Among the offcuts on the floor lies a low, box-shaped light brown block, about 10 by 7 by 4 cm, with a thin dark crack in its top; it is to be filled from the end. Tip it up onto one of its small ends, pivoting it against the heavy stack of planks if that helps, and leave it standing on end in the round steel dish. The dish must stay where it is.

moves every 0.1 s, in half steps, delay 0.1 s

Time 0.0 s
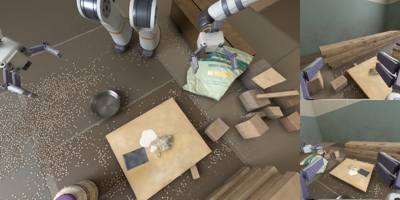C567 R429583301590507457456511411120e361518351 L557602319501507400400509499120e593542365

hold
L503506493506498503500
L510516482515494507500
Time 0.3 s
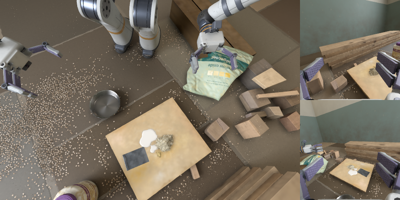C567 R429583301590507457456511411120e361518351 L557602319501507400400509499120e593542365

L516526469522488510500
L520534461528486514500
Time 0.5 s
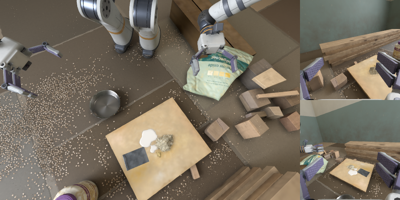C567 R429583301590507457456511411120e361518351 L558604317504513401400506497120e593542364

L521538457532484514500
L523538458534482515500
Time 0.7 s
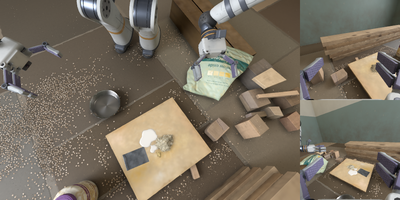C567 R429583301590507457456511411120e361518351 L560608312508523403400502492120e594540362

L523540458534480515500
L522540459531480516500
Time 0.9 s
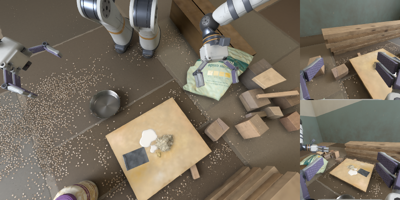C567 R429583301590507457456511411120e361518351 L562611308513534407401498486120e594538360

L522544461531480516500
L521544463532480514500
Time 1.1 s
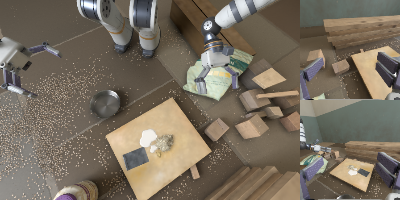C567 R429583301590507457456511411120e361518351 L565616304517544412403495478120e595536358

L519546465532478512500
L518548469532476512500
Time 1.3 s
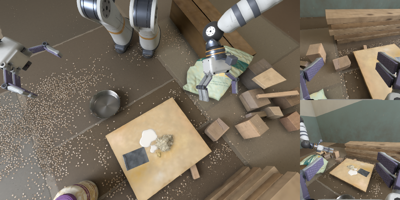C567 R429583301590507457456511411120e361518351 L567620300521554418405493471120e595535356

L518552473532476512500
L515554474532476512500
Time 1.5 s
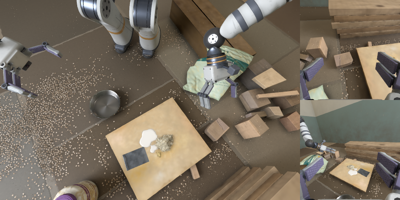C567 R429583301590507457456511411120e361518351 L568625297525563427408493462120e594536354

L515554476530474512500
L512556480530474512500
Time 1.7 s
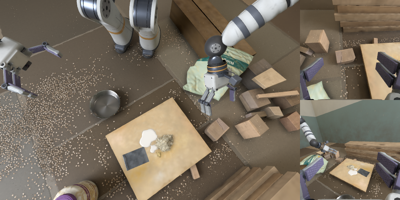C567 R429583301590507457456511411120e361518351 L570631294528571436412493454120e593537352

L511554486529476510500e479530484
L510552490527476507500
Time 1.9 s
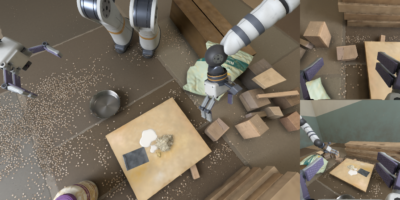C567 R429583301590507457456511411120e361518351 L571637292531578446416495446120e591540349

L507550493521480506500
L505548493513488505500
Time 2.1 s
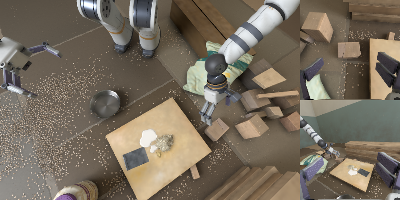C567 R429583301590507457456511411120e361518351 L572642291533583456421498439120e588544348

L503538496
L502518498502498500500
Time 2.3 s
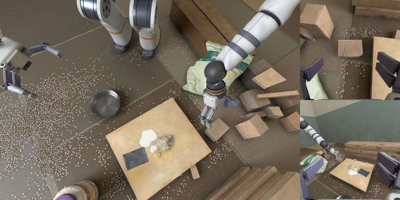C567 R429583301590507457456511411120e361518351 L573647291533586460423500436120e586547346

L500504500
hold
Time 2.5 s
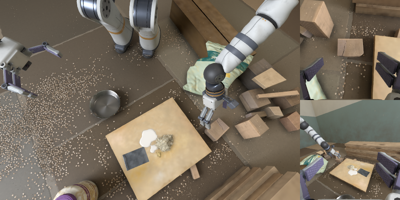C567 R429583301590507457456511411120e361518351 L573648290533586461424500436120e585548346

hold
L511526488
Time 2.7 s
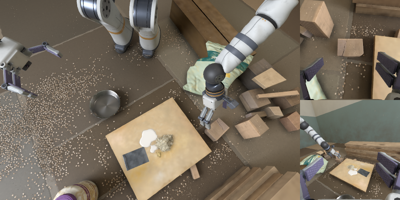C567 R429583301590507457456511411120e361518351 L573648290533586461424500435120e584548346

L521554474
L527568468
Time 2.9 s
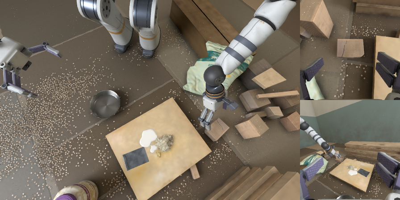C567 R429583301590507457456511411120e361518351 L574651289533586461424500435120e584549346

L524562470
L519550475
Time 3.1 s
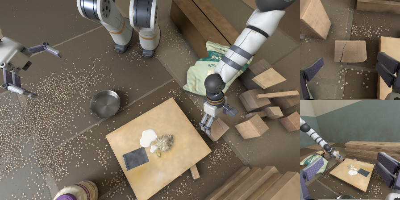C567 R429583301590507457456511411120e361518351 L577658286533586461424500435120e579554344

L516540481
L511528486
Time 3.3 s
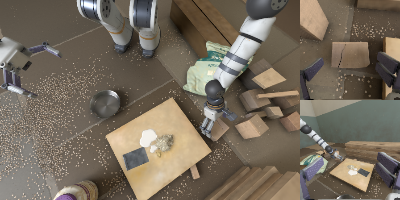C567 R429583301590507457456511411120e361518351 L579663283533586461424500435120e575558342

L506520491
L503510494
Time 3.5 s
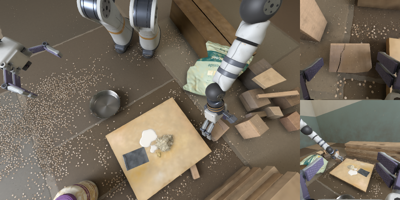C567 R429583301590507457456511411120e361518351 L580666282533586461424500435120e571560341

hold
hold
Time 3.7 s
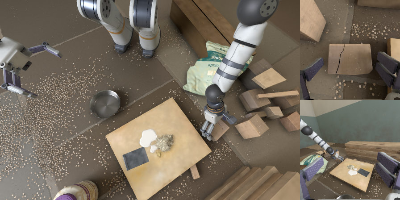C567 R429583301590507457456511411120e361518351 L580667281533586461424500435120e570561340

L500500502500500500460
L500500502500500500460
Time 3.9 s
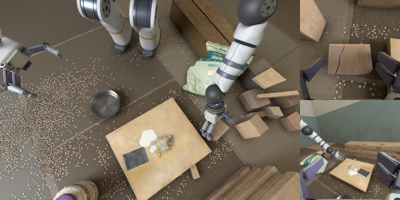C567 R429583301590507457456511411120e361518351 L580667281533586461424500435120e570561340

L500500500500500500460
L500500500500500500460
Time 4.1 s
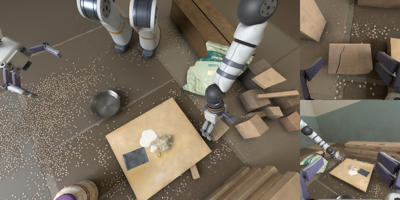C567 R429583301590507457456511411120e361518351 L580667281533586461424500435112e570561341

L500500500500500500460
L500502500500500500490
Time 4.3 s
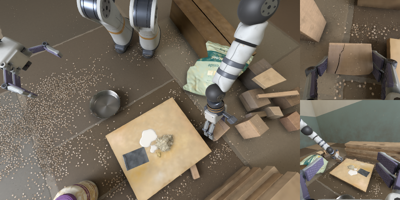C567 R429583301590507457456511411120e361518351 L580667282533586461424500435093e570561341

L500498498498500500490
L500498500500500500490
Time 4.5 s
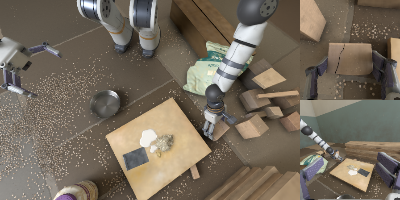C567 R429583301590507457456511411120e361518351 L580667281533586460424500435093e570561341

L500500500
hold
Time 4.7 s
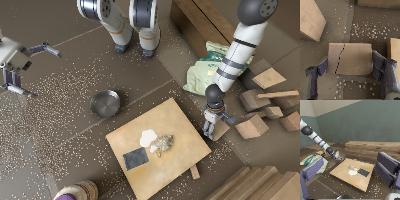C567 R429583301590507457456511411120e361518351 L580667281533586460424500435093e570561341

hold
hold
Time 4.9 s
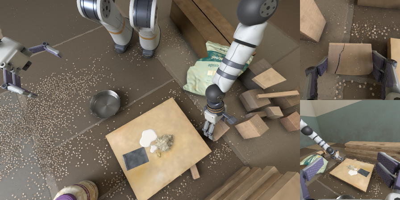C567 R429583301590507457456511411120e361518351 L580667281533586461424500435093e570561340

hold
hold
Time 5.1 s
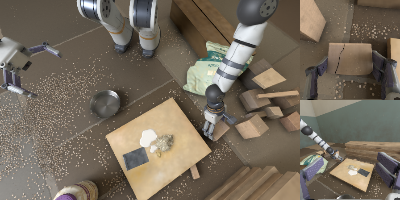C567 R429583301590507457456511411120e361518351 L580667281533586461424500435093e570561340

R502500498504496501497 L500468500
R507500497509494504493 L500434500500502500500
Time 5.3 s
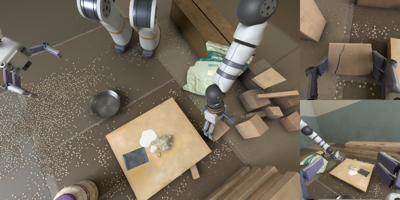C567 R429583301590507457456511411120e361518351 L580666281533586461424500435093e570561340

R509498496513490505500 L500410500500512500500
R511498496515490507489 L500404500502522502500
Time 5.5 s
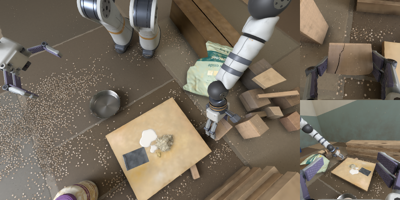C567 R430583301591510460459514410116e361517350 L580659281533586460423500436093e575557341

R511498494517488507500 L498406500503532505500
R513500494517488507495 L496408499503538505500
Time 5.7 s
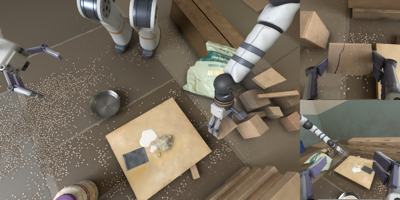C567 R431583300592514464462518409109e363515348 L580649282529586458417500444093e582549342

R513500494519488508500 L490410500502542502500
R511498494518488510496 L483410503502542502500
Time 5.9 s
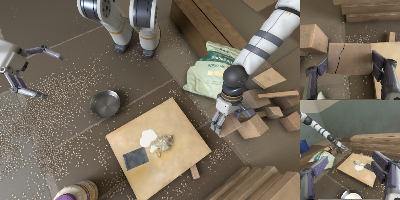C567 R432583300593518469465523409104e364512345 L579640282521587455411499455093e588540344

R511498494518488510500 L473412505500542502500
R513500494518488510496 L466418510498542502500
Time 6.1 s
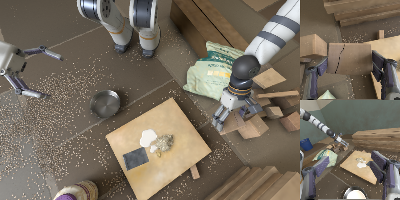C567 R433582299594523474468528409099e367510343 L577631282514587453405499468093e593532345

R513498494518488510500 L453422511496542501500
R513498494518488510495 L444432514495542503500
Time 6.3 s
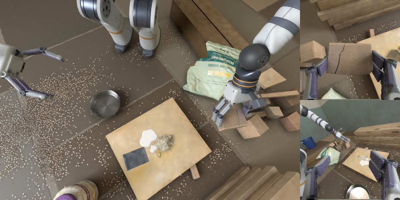C567 R435583299594528480471533410095e369507340 L573623283507587450402498482093e596524347

R513498494518488510500 L432440515495542503500
R513500494518490512496 L425450518494542501500
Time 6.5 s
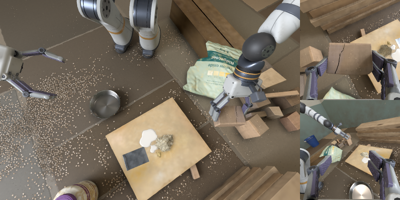C567 R436582298594532486474538411090e373505337 L568616284500586449400497496093e597519349

R513500494518490512500 L417460520492542500500
R513500494520490512496 L414468522489542502500
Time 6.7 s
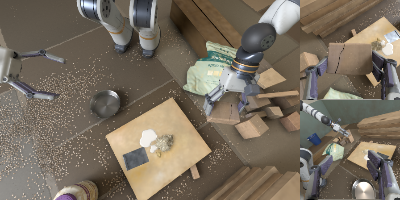C567 R437582297593536491475543413086e376503335 L560612286492585447401498510093e598516350

R513498494520490512500 L412478522487542502500
R513500496518490512495 L410486523487540502500
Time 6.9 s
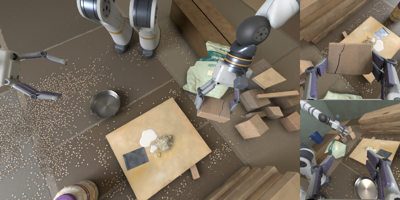C567 R439582297592540497476548415082e380501332 L551609289484583446403498525093e598515351

R513500494518490512500 L410492523486538499500
R513500494518490514497 L410494523485538501500
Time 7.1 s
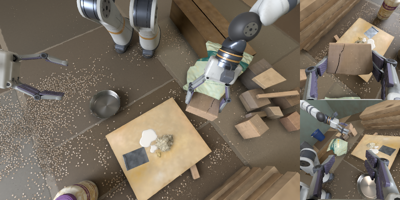C567 R440582296590544503477552418076e384499330 L542608291477580445407499538093e598516350

R513500496518490514500 L412496524484538501500
R513500496518492514500 L411494526484538501500e491538494
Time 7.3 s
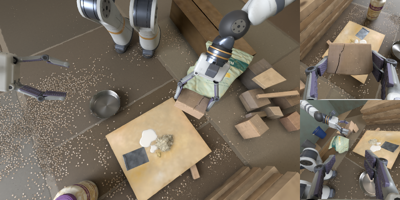C567 R441582296587548509478556420073e388498328 L534608293470577444413502550093e597519349

R513502496518492514500 L412494524482538500500e491542496
R515502497518492514500 L412494524480536500500e487548495
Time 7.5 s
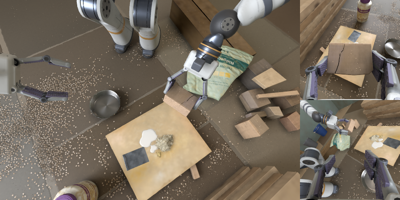C567 R442582296585551515477560424073e392498326 L525607296463574444420506560093e596523348

R515502499516492513500 L412494524478536500500
R515502499515492515500 L412494524478534500500
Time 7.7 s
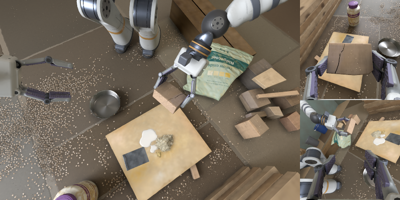C567 R444582295582554520476564427073e396497324 L516607298456570444429511569093e595527348

R515504499515492515500 L412494524478534500500
R514504501517492516500 L412494524478534500500
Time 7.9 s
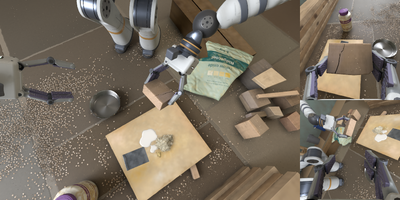C567 R445583295578557526475566430073e400497323 L507606300449566444437517576093e593533347

R512506502517492516500 L411494526475534501500
R512506502515492515500 L411494526473532501500
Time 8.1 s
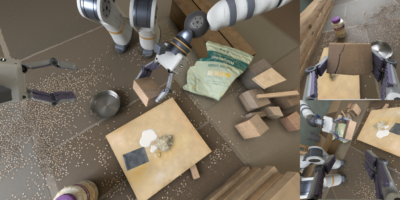C567 R447583295574559531473569433073e404498322 L498606303443561445447523581093e590538345

R512506502513494515500 L411494526473530501500
R510506502513494515500 L414494524473530501500
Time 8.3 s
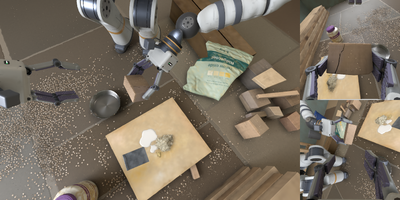C567 R448584295570561536471571436073e408499321 L489605305437556446456531584093e587543344

R509506504511494514500 L418494523473528501500e460550494
R509506504510496512500 L426496522473524501500
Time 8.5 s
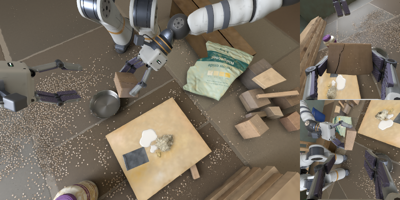C567 R449584296566563541469573439073e411500321 L480605307432551448464539585093e583549343

R509508506508498510500 L437496518478520500500
R507510507505498505500 L448496514482516500500
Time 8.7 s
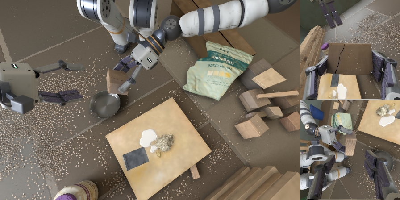C567 R450585296563564544466573441073e414501320 L473604310427546449471547583093e579554343

R505506505502498502500 L470498506490510500500
L489498504
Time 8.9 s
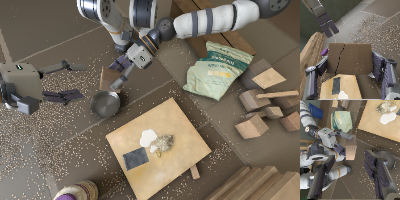C567 R450586297562565545466574442073e415502320 L468604311425543450475552582093e576557342

hold
R500500500
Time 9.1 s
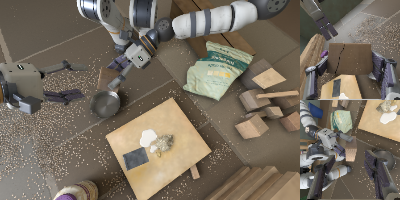C567 R451586297561565545466573442073e416502320 L468604311424543450476552582093e575557342

L500500500
R513514509
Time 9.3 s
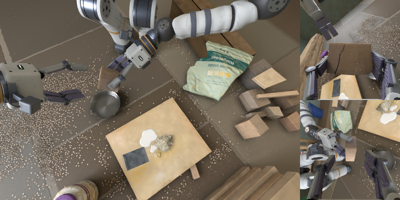C567 R451586297561565545466573442073e416502320 L468604311424543450476552582093e575557342

R532538523502500498500
R548556536
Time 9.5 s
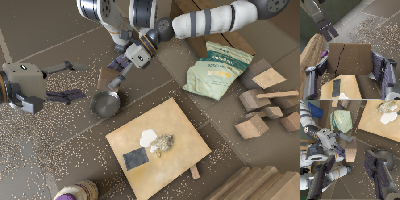C567 R452588298561565545466574442073e416502320 L468604311424543450476552582093e575557342

R553560541
R548552538
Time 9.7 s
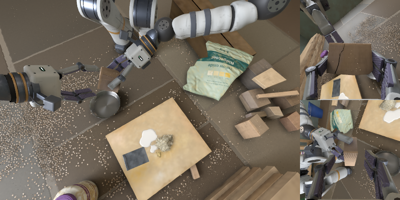C567 R457594302562564546466575442073e418505320 L468604311424543450476552582093e575557342

R539540528498502500500
R529530520
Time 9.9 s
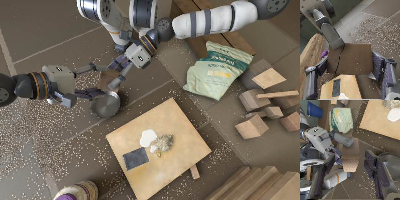C567 R462599305562564546466575442073e420508320 L468604311424543450476552582093e575557342

R520520514
R513512509
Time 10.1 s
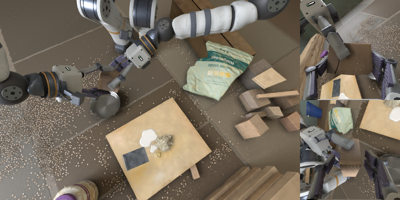C567 R465601307562564545466574442073e422509320 L468604311424543450476552582093e575557342

R505506505
hold
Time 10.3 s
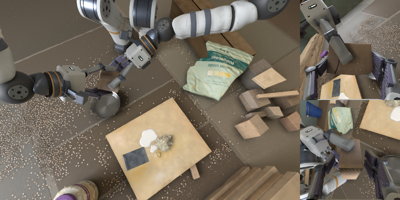C567 R466602308562564545466574442073e422510320 L468604311424543450476552582093e575557342

hold
R500500500500500500460
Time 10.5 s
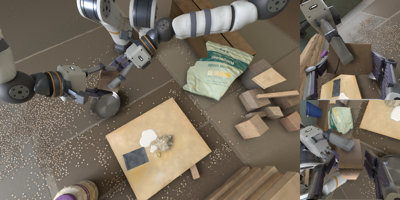C567 R466603308562564545466574442073e422510320 L468604311424543450476552582093e575557342

R500500500500500500460
R500500500500500500460
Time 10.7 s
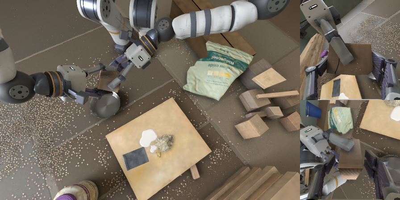C567 R466603308562564545466574442073e422510320 L468604311424543450476552582093e575557342

hold
hold
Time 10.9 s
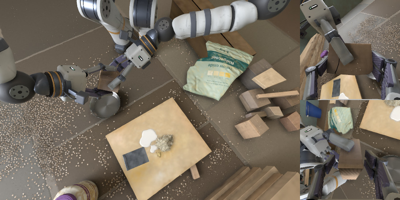C567 R466603308562564545466574442073e422510320 L468604311424543450476552582093e575557342

hold
hold
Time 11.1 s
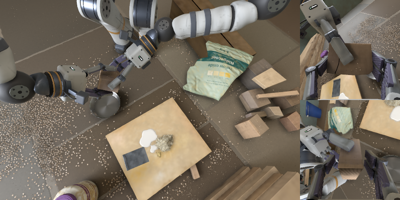C567 R466603308562564545466574442073e422510320 L468604311424543450476552582093e575557342

hold
hold
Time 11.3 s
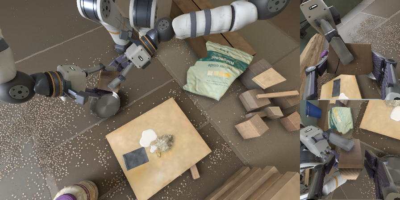C567 R466603308562564545466574442069e422510320 L468604311424543450476552582093e575557342

R500500500500500500460
R500500500500500500462
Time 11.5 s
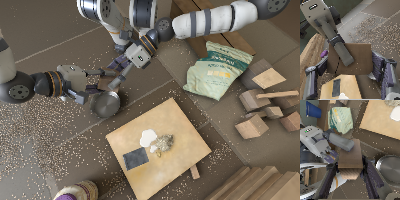C567 R466603308562564545466574442038e422510320 L468604311425543450476553582093e575557342

hold
L500500500502502502500
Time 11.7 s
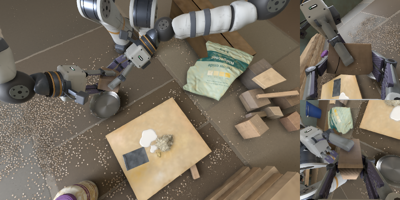C567 R466603308562564545466574442038e422510320 L468604311425543450476553581093e575557342

hold
hold
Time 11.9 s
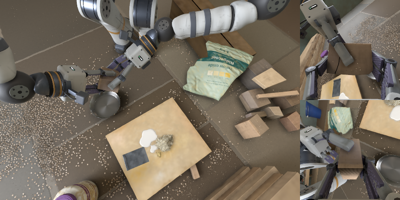C567 R466603308562564545465574443037e422510320 L468604311424542450476552582093e575557342

hold
L500500500500500500526
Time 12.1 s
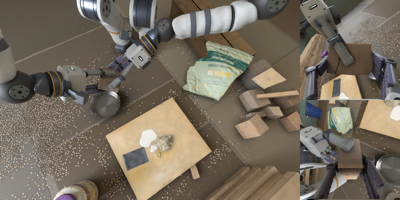C567 R466603308562564545465574443037e422510320 L468604311424542450476552582093e575557342

hold
hold
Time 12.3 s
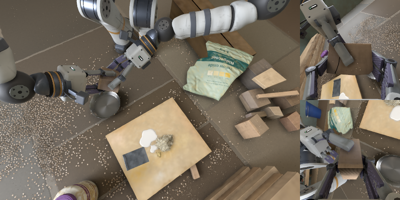C567 R466603308562564545465574442037e422510320 L468604311425543450476553581093e575557342

hold
hold
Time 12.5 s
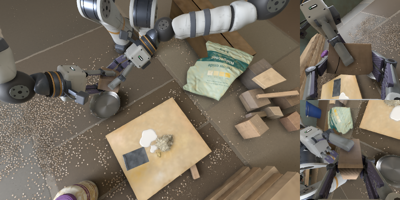C567 R466603308562564545466574442037e422510320 L468604311425543450476553581096e575557342

hold
hold
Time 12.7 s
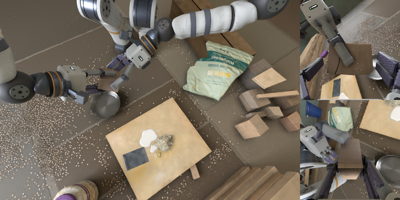C567 R466603308562564545466574442037e422510320 L468604311425542450476553582120e575557342

hold
R486492499 L513492509
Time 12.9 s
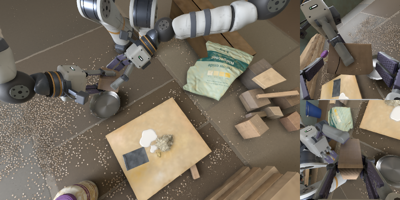C567 R466603308562564545466574442037e422510320 L468604311424542450476552582119e575557342

R457482502 L532482523
R436482506494502499500 L559472532
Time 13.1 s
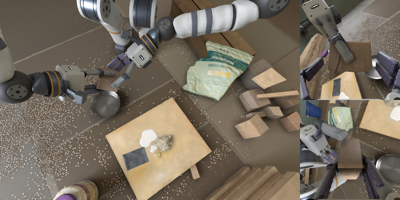C567 R464602308562564545466574442037e422510320 L469603312424543450476552582119e576557342

R430492513484508497500 L579468534
R437506518476512495500 L592468530
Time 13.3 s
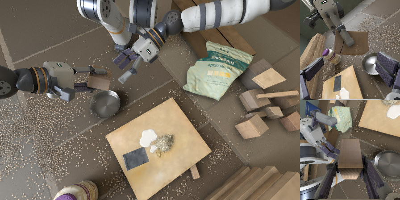C567 R457600309563565542466572440037e418506320 L476600315425543450476552582119e581553345

R447516522469516494500 L599472523
R455524524467516493500 L597476515
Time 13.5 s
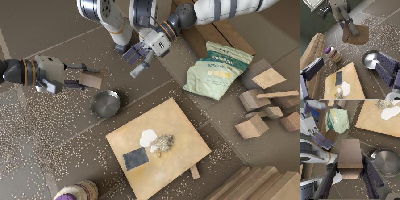C567 R451601311567567533464567436037e411502320 L485597318425543450476552582119e588545348

R461532523464516495500 L589480511
R470540521464516497500 L564486508
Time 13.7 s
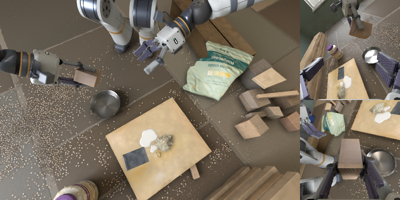C567 R447604313570569520461560430037e401501322 L495594320425543450476552582119e594535351

R477548516464516497500 L532494502
R484552509466516497500 L508500500
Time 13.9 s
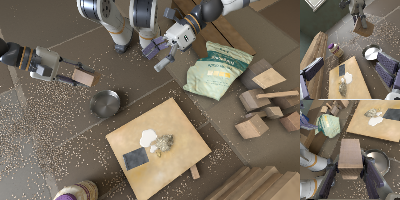C567 R444609315571570507458551425037e391503326 L501593320424543450476552582119e597527353

R489556504466518497500
R494556501464518499500
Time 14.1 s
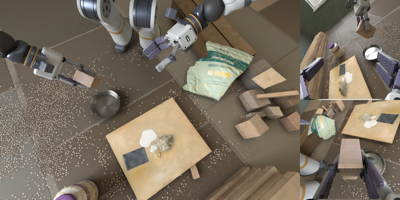C567 R443614316572569495454542422037e381510331 L501593320424543450476552582119e597526353

R498556498463518501500
R501556496463518501500
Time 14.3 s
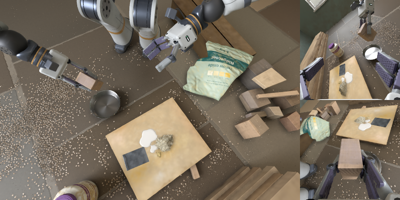C567 R443620316571568483449533420037e371520339 L501593320424542450476552582119e597526353

R497554493465518501500
R493552493465518503500
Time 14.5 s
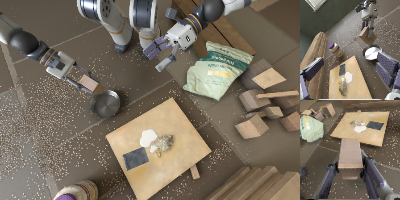C567 R444625316570565471445523420037e365534351 L501593320424542450476552582119e597526353

R494550491467518504500
R493548493471518504500
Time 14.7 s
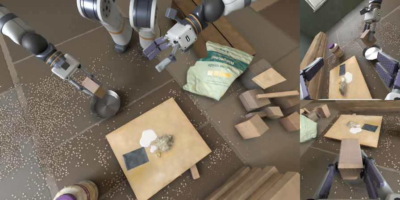C567 R443630315567562460441513421037e364546364 L501593320424542450476552582119e597526353

R497546493477514502500
R501540496485510501500
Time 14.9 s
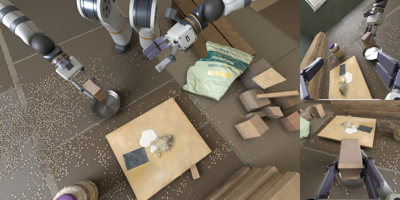C567 R443635314564559451436505423037e367556375 L501593320424542450476552582119e597526353

R505522497492506500500
R504508499
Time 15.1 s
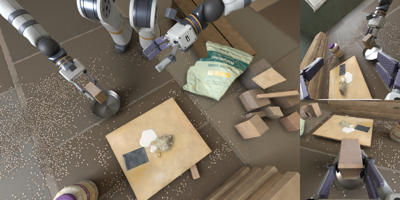C567 R442639314562557447434502425037e370561380 L501593320424542450476552582119e597526353

hold
hold
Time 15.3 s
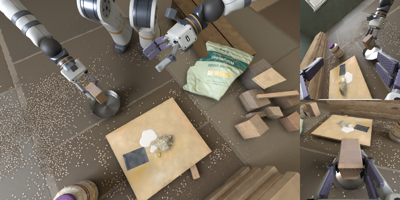C567 R443639314562557446433501425037e371562382 L501593320424542450476552582119e597526353

hold
hold
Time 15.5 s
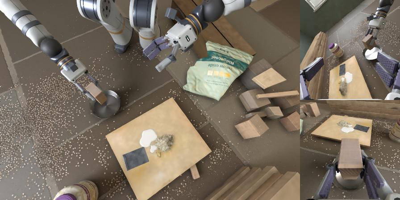C567 R443639314562557446433501425037e371562382 L501593320424542450476552582119e597526353

R511524494
R519550487
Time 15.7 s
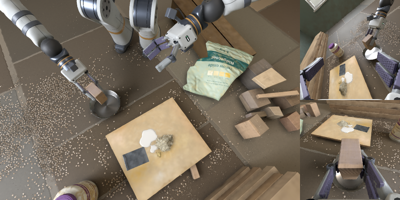C567 R443640314562557446433501425037e371562382 L501593320424542450476552582119e597526353

R517560487
R507556493
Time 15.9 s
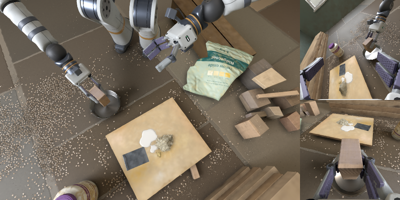C567 R445646312562556446434501425037e375565379 L501593320424543450476552582119e597526353

R502546498502502502500
R500532500
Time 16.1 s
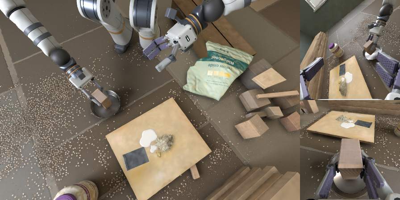C567 R446651311562556446434501425037e379567376 L501593320424543450476552582119e597526353

R500520502
R500512500
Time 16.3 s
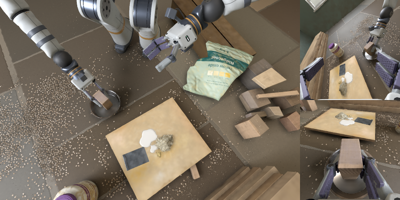C567 R446654312561557446433501426037e381568375 L501593320424542450476552582119e597526353

hold
R500502500
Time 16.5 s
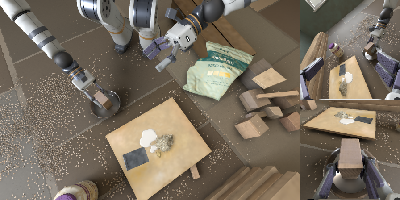C567 R446655312561557446433501426037e382569374 L501593320424542450476552582119e597526353

R500502500
hold
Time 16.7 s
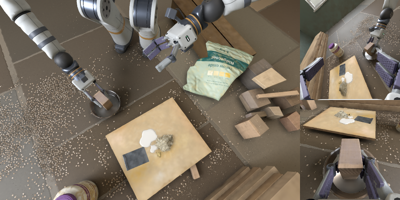C567 R446655312561557446433501426037e383569374 L501593320424542450476552582119e597526353

hold
hold
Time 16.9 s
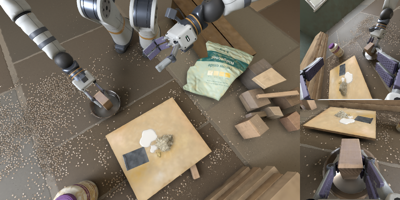C567 R446655312561557446433501426037e383569374 L501593320424542450476552582119e597526353

hold
R500502500
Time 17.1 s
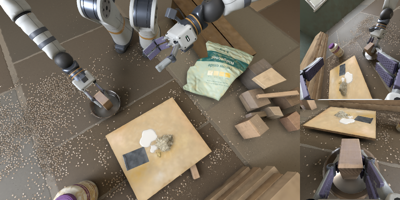C567 R446655312561557446433501426037e383569374 L501593320424542450476552582119e597526353

hold
hold
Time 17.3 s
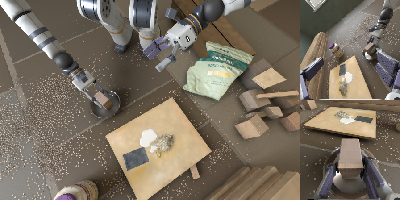C567 R446656312561557446433501426037e383569374 L501593320424542450476552582119e597526353

hold
hold
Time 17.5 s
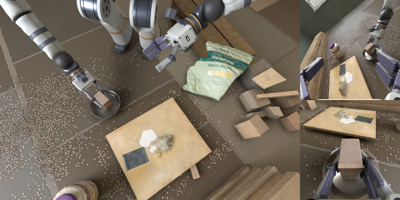C567 R446656311561557446433501426037e383569374 L501593320424542450476552582119e597526353

R500502500
hold
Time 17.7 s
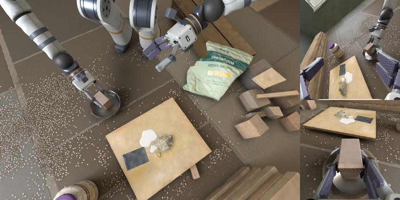C567 R446656311561557445433501426037e383569374 L501593320424542450476552582119e597526353

hold
R500502500500500500532
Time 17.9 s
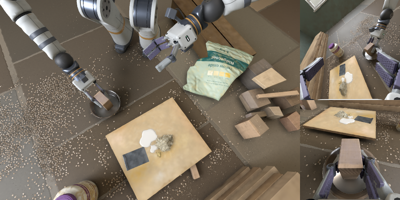C567 R446656311561557445433501426037e383569374 L501593320424542450476552582119e597526353

hold
hold
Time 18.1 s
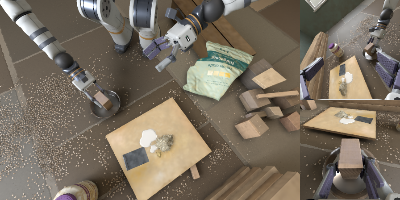C567 R446656311561557445433501426037e383569374 L501593320424542450476552582119e597526353

R500502500
R500502500
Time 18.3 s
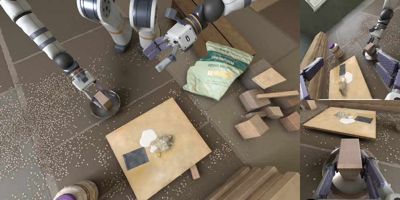C567 R446656312561557445433501426049e383569374 L501593320424542450476552582119e597526353

hold
R498498502
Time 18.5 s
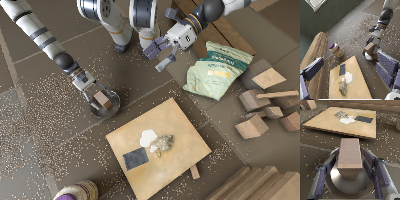C567 R446656312561557445433501426069e384569374 L501593320424542450476552582119e597526353

R488482512
R473462523500500500534
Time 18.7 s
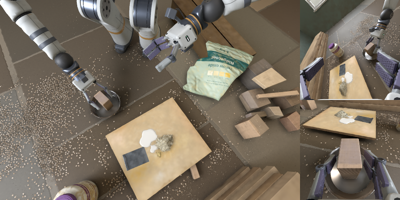C567 R446656312561557445433501426069e383569374 L501593320424542450476552582119e597526353

R461444533
R456432538500500500540
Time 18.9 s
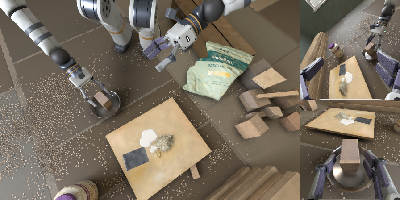C567 R442651315561557445433501426069e379568377 L501593320424542450476552582119e597526353

R455422540500498500540
R460420537500498498540
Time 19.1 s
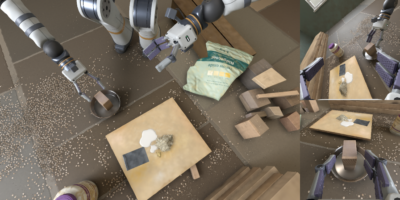C567 R438644319561558446433501426078e372563383 L501593320424542450476552582119e597526353

R463424534498500498532
R470434527498500498500
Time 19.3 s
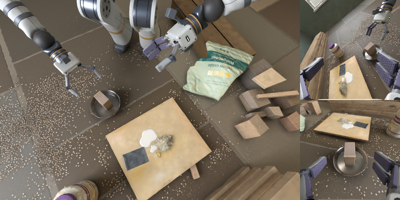C567 R434636322561558446433501426110e366558387 L501593320424542450476552582119e597526353

R482458517
hold
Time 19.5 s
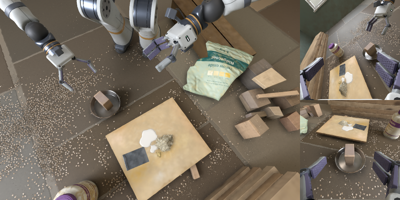C567 R431630325561558445433501426112e362553392 L501593320424542450476552582119e597526353

hold
hold
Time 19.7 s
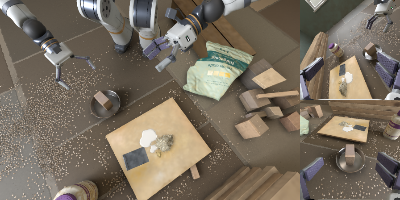C567 R431629325561557446433501426120e360551393 L501593320424542450476552582119e597526353

hold
hold
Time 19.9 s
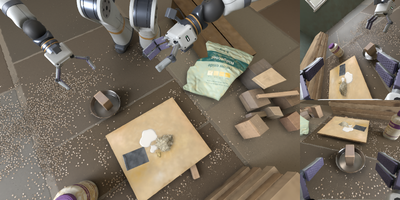C567 R431629325561557445433501426120e360551393 L501593320424542450476552582119e597526353

hold
hold
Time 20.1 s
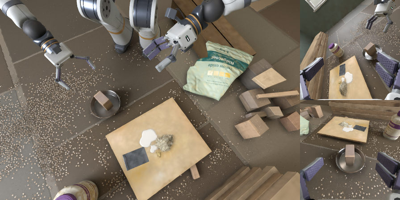C567 R431629325561557445433501426120e360551392 L501593320424542450476552582119e597526353

hold
hold
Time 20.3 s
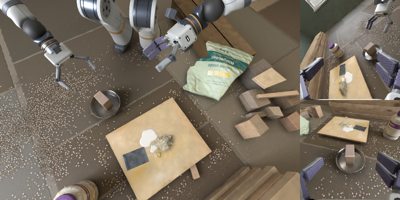C567 R431629325561557445433501426120e360551392 L501593320424542450476552582119e597526353

hold
hold
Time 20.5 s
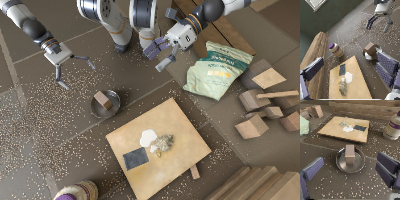C567 R431629325561557445433501426120e360551392 L501593320424542450476552582119e597526353

hold
hold
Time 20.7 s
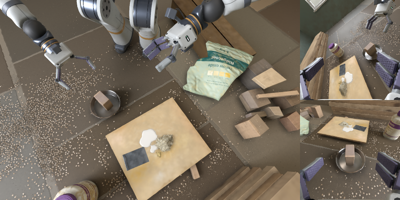C567 R431629325561557445433501426120e360551392 L501593320424542450476552582119e597526353

hold
hold
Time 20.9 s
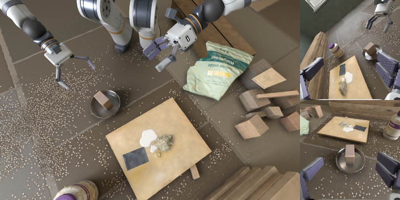C567 R431629325561557445433501426120e360551392 L501593320424542450476552582119e597526353

hold
hold
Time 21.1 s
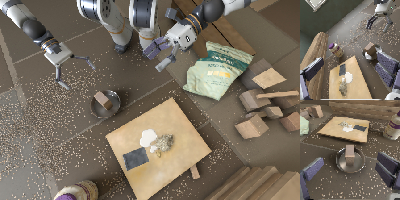C567 R431629325561557445433501426120e360551392 L501593320424542450476552582119e597526353

hold
hold
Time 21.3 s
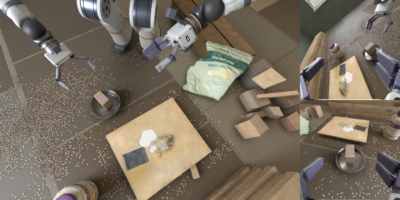C567 R431629325561557445433501426120e360551392 L501593320424542450476552582119e597526353

done
